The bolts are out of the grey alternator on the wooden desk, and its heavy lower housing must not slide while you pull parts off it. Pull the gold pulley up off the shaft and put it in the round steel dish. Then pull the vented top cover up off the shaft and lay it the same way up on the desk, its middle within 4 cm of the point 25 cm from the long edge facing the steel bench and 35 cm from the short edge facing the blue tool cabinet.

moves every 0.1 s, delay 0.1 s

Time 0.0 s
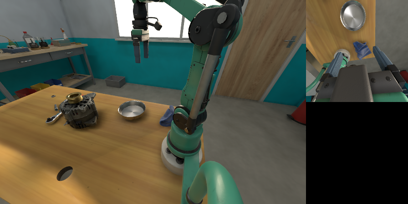C534 R488526367500600500531500595076

hold
R493502499
R483505498500501502500
R471509497501501503500
R460512495502501504500
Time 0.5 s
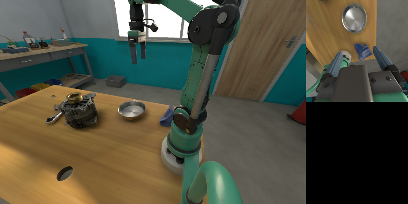C534 R481528366498600501532500595076

R454514495502501504500
R451515495501502505500
R449515494501502505500
R449515494502502505500
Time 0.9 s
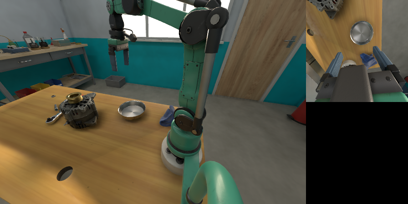C534 R460535364492600503534500594076

R448516494502501506500
R449516494502501506500
R449515494502502505500
R448515495502502505500
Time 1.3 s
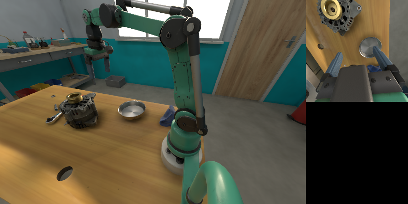C534 R438541361484599507536499593076

R449516495501502505500
R450517495501501505500
R455520495502501504500
R461524495501501504500
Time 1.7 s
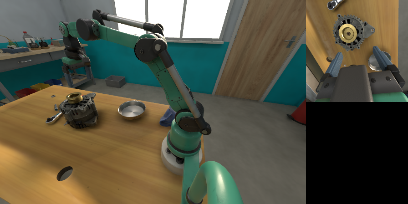C534 R417549359478597509538500592076

R471524497
R482520499500500501500
R492512499
R498505499
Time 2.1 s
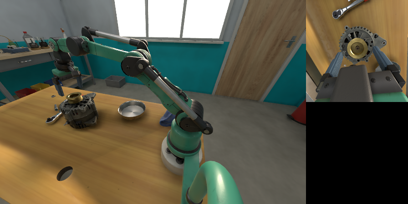C534 R408557358476597510539500592076

R500501500
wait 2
R500504500
R500512501
R500517501
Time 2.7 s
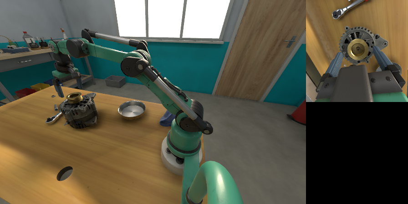C534 R408558358476597510539500592076

R500518501
R500516501
R500512501
R500508500
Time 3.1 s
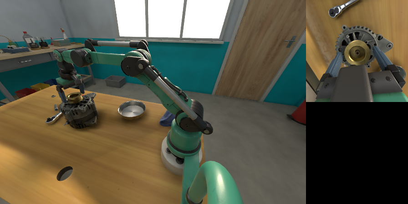C534 R408566359476597510539500592076

hold
hold
R500500500500500500460
R500500500500500500460
R500500500500500500460
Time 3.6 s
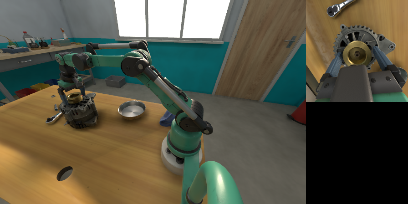C534 R408568359476597510539500592076

hold
R500500500500500500460
R500500500500500500490
R500500500500500500490
R500500500500500500490
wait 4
R500491500
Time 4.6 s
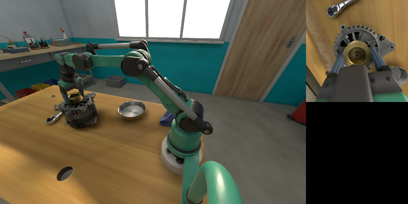C534 R408568359476597510539500592059

R501482500
R506476502500501500500
R515474504500502500500
R530483506500503500500
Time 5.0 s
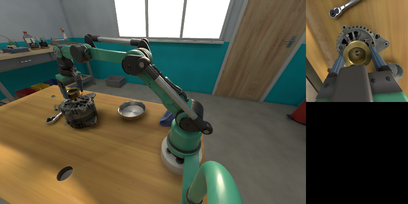C534 R411559359476597510540500592059

R544495509500503500500
R550502510500504500500
R550505510500504500500
R550510510500504499500
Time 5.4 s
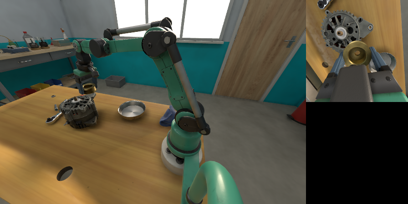C534 R430559363476597511545501589059

R549515511500504499500
R547521510500504500500
R545525509500504500500
R542527509500504499500
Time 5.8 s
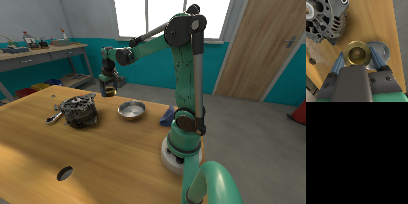C534 R451567367477597513550501587059

R540529509500504499500
R535530507500503500500
R530528506500502500500
R522523505
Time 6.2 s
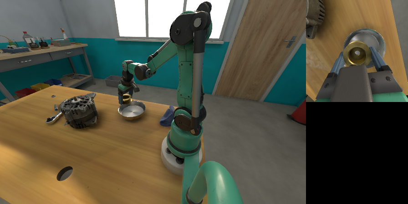C534 R466580370478597514554501584059

R513516503
R506509501
hold
hold
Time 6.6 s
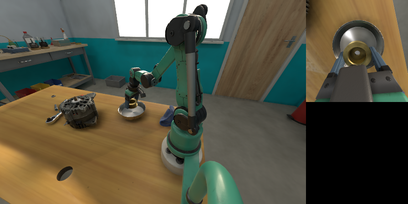C534 R470585371478597514554500584059

hold
R500509500
R500518500
R500521500
R501519500
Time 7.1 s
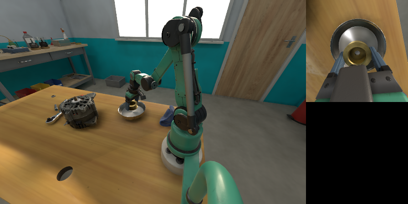C534 R470590371478597514554500584059

R501515500
R500509500
R500505500
R500502500500500500514
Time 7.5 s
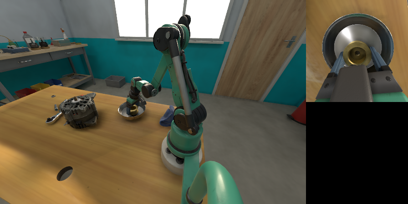C534 R470596371478597514554500584059

hold
R500500500
hold
hold
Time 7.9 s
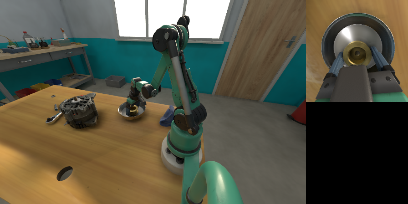C534 R470596371478597514554500584073

hold
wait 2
R500489499499501501500
R499477499496501503469
R495473500492501506500
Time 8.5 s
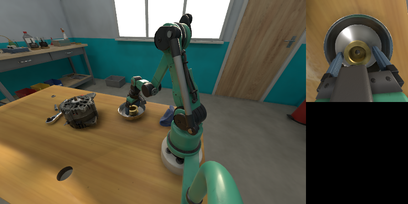C534 R470591371476597511555504584073

R490476501489501509500
R485483503487502511500
R482489504486502512500
R481492504486502512500
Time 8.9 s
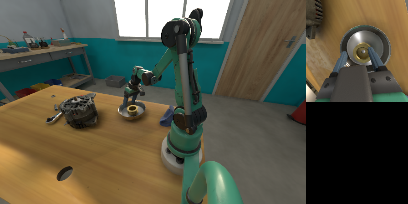C534 R464583372462592495554527579042

R482493504486502511500
R482493504486502511500
R481492504486502512500
R482492504486502512500
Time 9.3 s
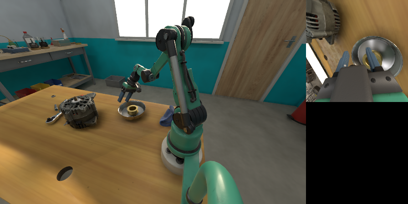C534 R456580374447582477550552570042

R482492504486502512500
R481492505485502512500
R481493505485502512500
R481495506486502511500
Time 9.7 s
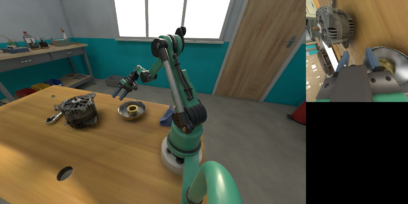C534 R448577376433564463540574554042

R480496507486502511500
R479496507486502511500
R479497508486502512500
R479498508486502512500
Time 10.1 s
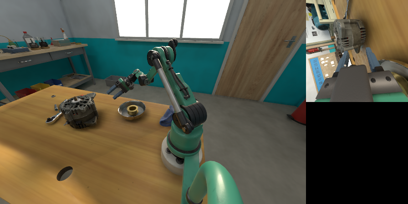C534 R440575378424546455530587539042

R479498509486502512500
R479497509486502511500
R478497508486502511500
R479497503487502511500
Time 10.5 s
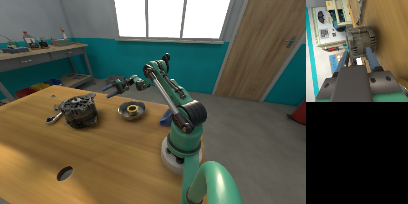C534 R430574383416519449512598516042

R479498498487502510500
R483498495490502508500
R487499494494501505500
R493499497497501502500
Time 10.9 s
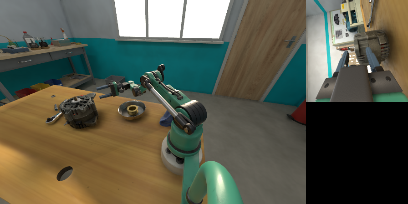C534 R422573381413501450501600501042

hold
hold
R500500500
R499500499
R492500494
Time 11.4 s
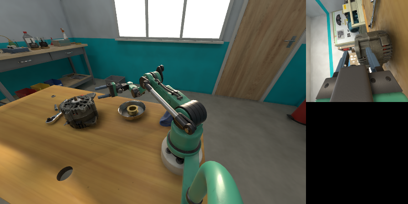C534 R421573381413500450500600500042

R486500488
R486500488
R489500492
R494500496
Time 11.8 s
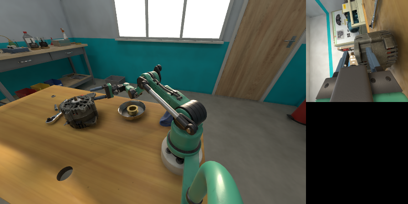C534 R416573376413500450500600500042

hold
hold
R500500500500500501460
R500500500500500501460
R500500500500500500460
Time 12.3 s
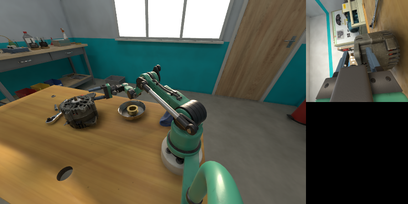C534 R415573376413500450500600500042

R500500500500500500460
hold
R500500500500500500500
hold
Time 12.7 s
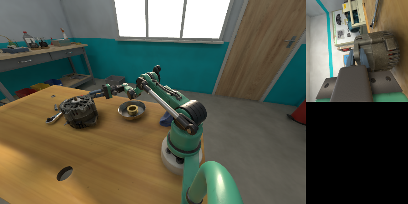C534 R415573376413500450500600500012

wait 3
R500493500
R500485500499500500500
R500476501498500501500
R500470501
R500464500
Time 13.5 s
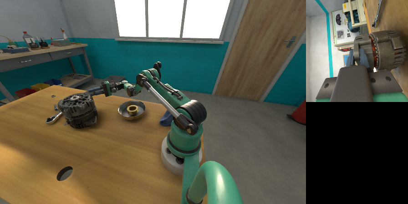C534 R415566376413500450500600500016

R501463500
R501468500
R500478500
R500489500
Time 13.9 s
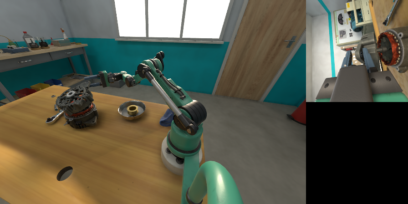C534 R415552376413500450500600500029

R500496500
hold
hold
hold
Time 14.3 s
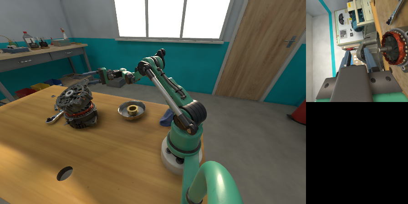C534 R415550376413499450500600499025

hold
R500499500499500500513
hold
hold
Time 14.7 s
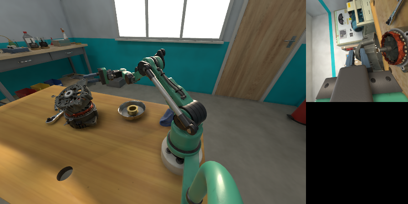C534 R415551376413500450500600500015

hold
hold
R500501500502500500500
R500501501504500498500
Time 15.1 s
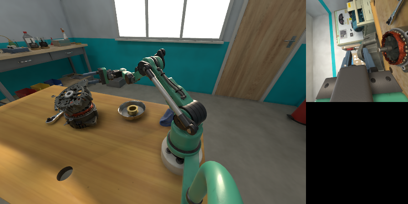C534 R415550376413499450500600499028

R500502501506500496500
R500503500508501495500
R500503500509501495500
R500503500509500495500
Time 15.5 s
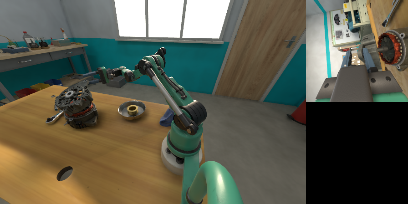C534 R415551376413510451506599509028

R501504500509500495500
R501504500509500494500
R500504500508501495500
R499503499507501497500
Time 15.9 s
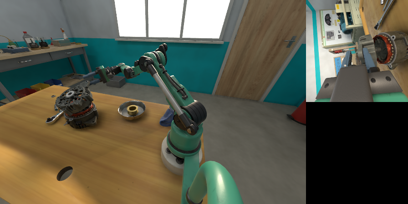C534 R416553376414523454514596523028

R498503497505500498500
R498503496503500498500
R498503496
R498502497
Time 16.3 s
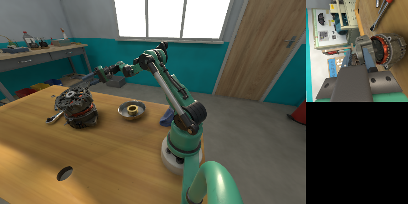C534 R415554375415529456517594529028

R499501498
hold
hold
R500501499501499501500
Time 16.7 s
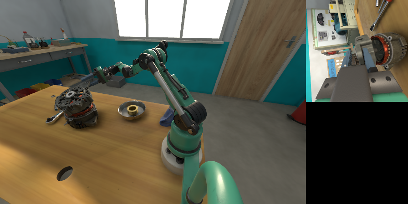C534 R415555374415529456517594529028

R500502499501498503500
R499502498501498504500
R499502498501498503500
hold
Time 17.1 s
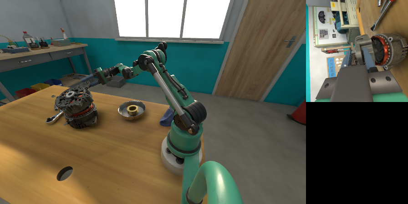C534 R414556374415526454512594531028

hold
hold
R500500500500500500472
hold
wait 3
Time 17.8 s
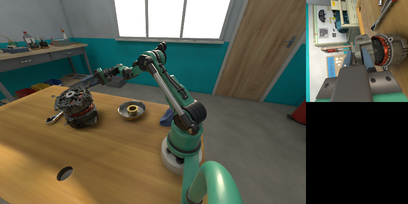C534 R414556374415526454512594531012

hold
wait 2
R500493500500500501500
R500485500
R500476500
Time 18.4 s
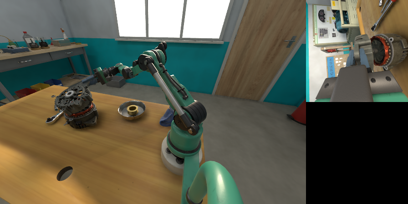C534 R414553374415526454512594532012

R500471500
R501473500498500501500
R501478500
R500488500
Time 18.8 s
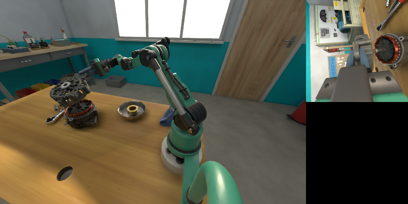C534 R415544374415526454512594531012

hold
hold
R507498492499499500500
R515498483500497500500
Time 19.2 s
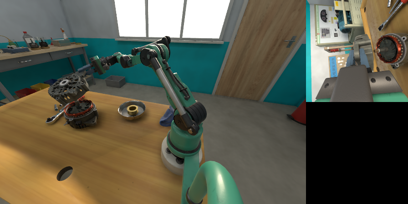C534 R416542372415526454512594532012

R523498474502495500500
R528498467503494500500
R532500463504493499500
R534504461505492498500
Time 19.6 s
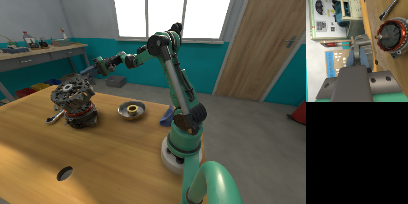C534 R427542359420531448511592538012

R533512462505492498500
R532519463506491499500
R531523464506491499500
R530524465506491498500
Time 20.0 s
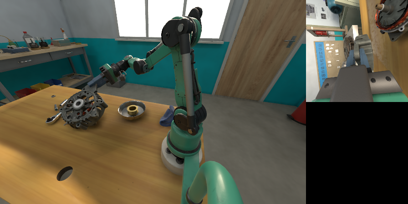C534 R439548345427538443508587548012

R530525466506491497500
R531526466506490498500
R528524469505491498500
R523522473504493498500
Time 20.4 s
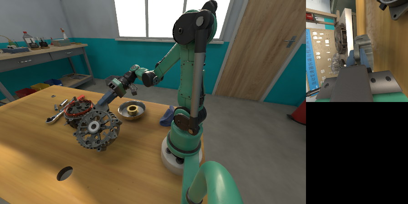C534 R453560329438548438504581558012

R515519482503495499500
R509518491
R504514497
R501509500
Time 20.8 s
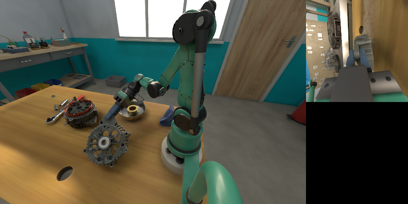C534 R458568324441551437502579562012

R500504500
R500501500
hold
hold
R500501500501500499540
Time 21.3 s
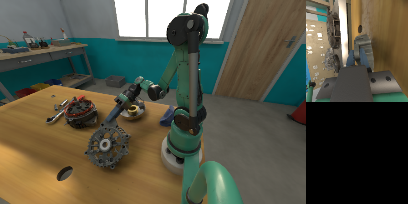C534 R458570324441550437502579561012

R500501500501500499540
R500500500501499500540
R500500500500499500539
R500500500500500500500
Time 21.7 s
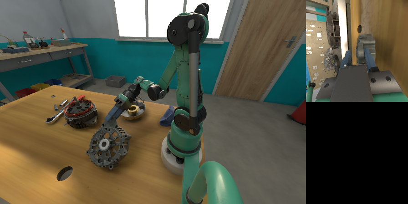C534 R458570324442551437502579562042

hold
R500502502501500499500
R500506505501500495500
R499512509502500492500
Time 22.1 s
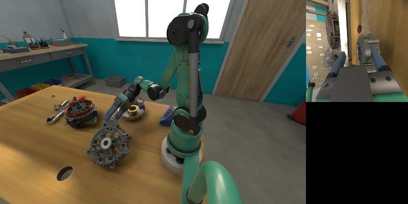C534 R458571324443552437504578562060

R499517512502500490500
R500522514502499489500
R500526514503499489500
R500527513503500491500
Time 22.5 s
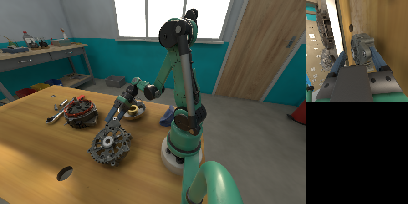C534 R458579330452562438515575564060

R500524510502500493500
R500519507501500495500
R500514504
R501510503
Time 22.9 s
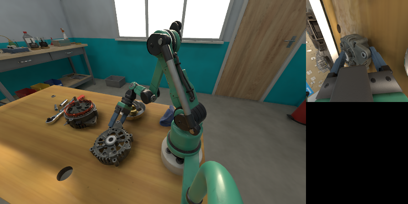C534 R458588333458568440522572566060

R502506504
R502503504
hold
R500501501
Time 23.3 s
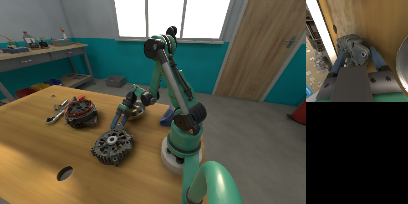C534 R458591335458568440522572566059

hold
R500500500
R502496503
R506490508
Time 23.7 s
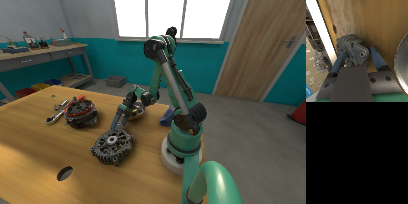C534 R458591335458568440522572566059

R509483513
R511475516
R510469515
R507466510
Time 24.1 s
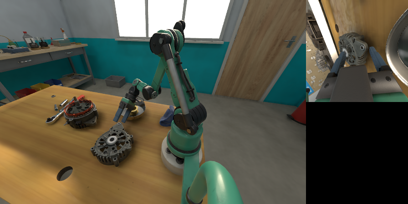C534 R462582341458568440522572566059

R504470506
R503477504
R502487502
R500494500
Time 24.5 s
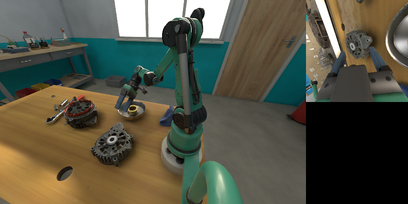C534 R464570344458568440522572566059

hold
R500500500
hold
hold
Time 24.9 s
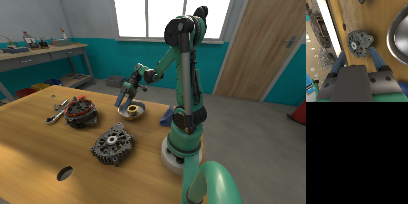C534 R464570344458568440522572566059

hold
hold
hold
hold
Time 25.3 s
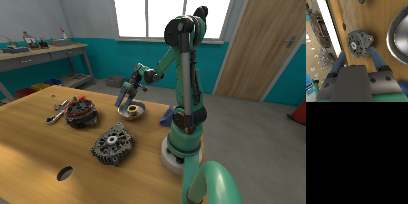C534 R464570344458568440522572566059

hold
hold
hold
hold
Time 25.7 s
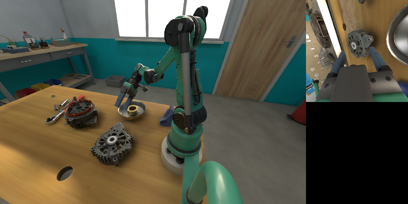C534 R464570344458568440522572566059

done
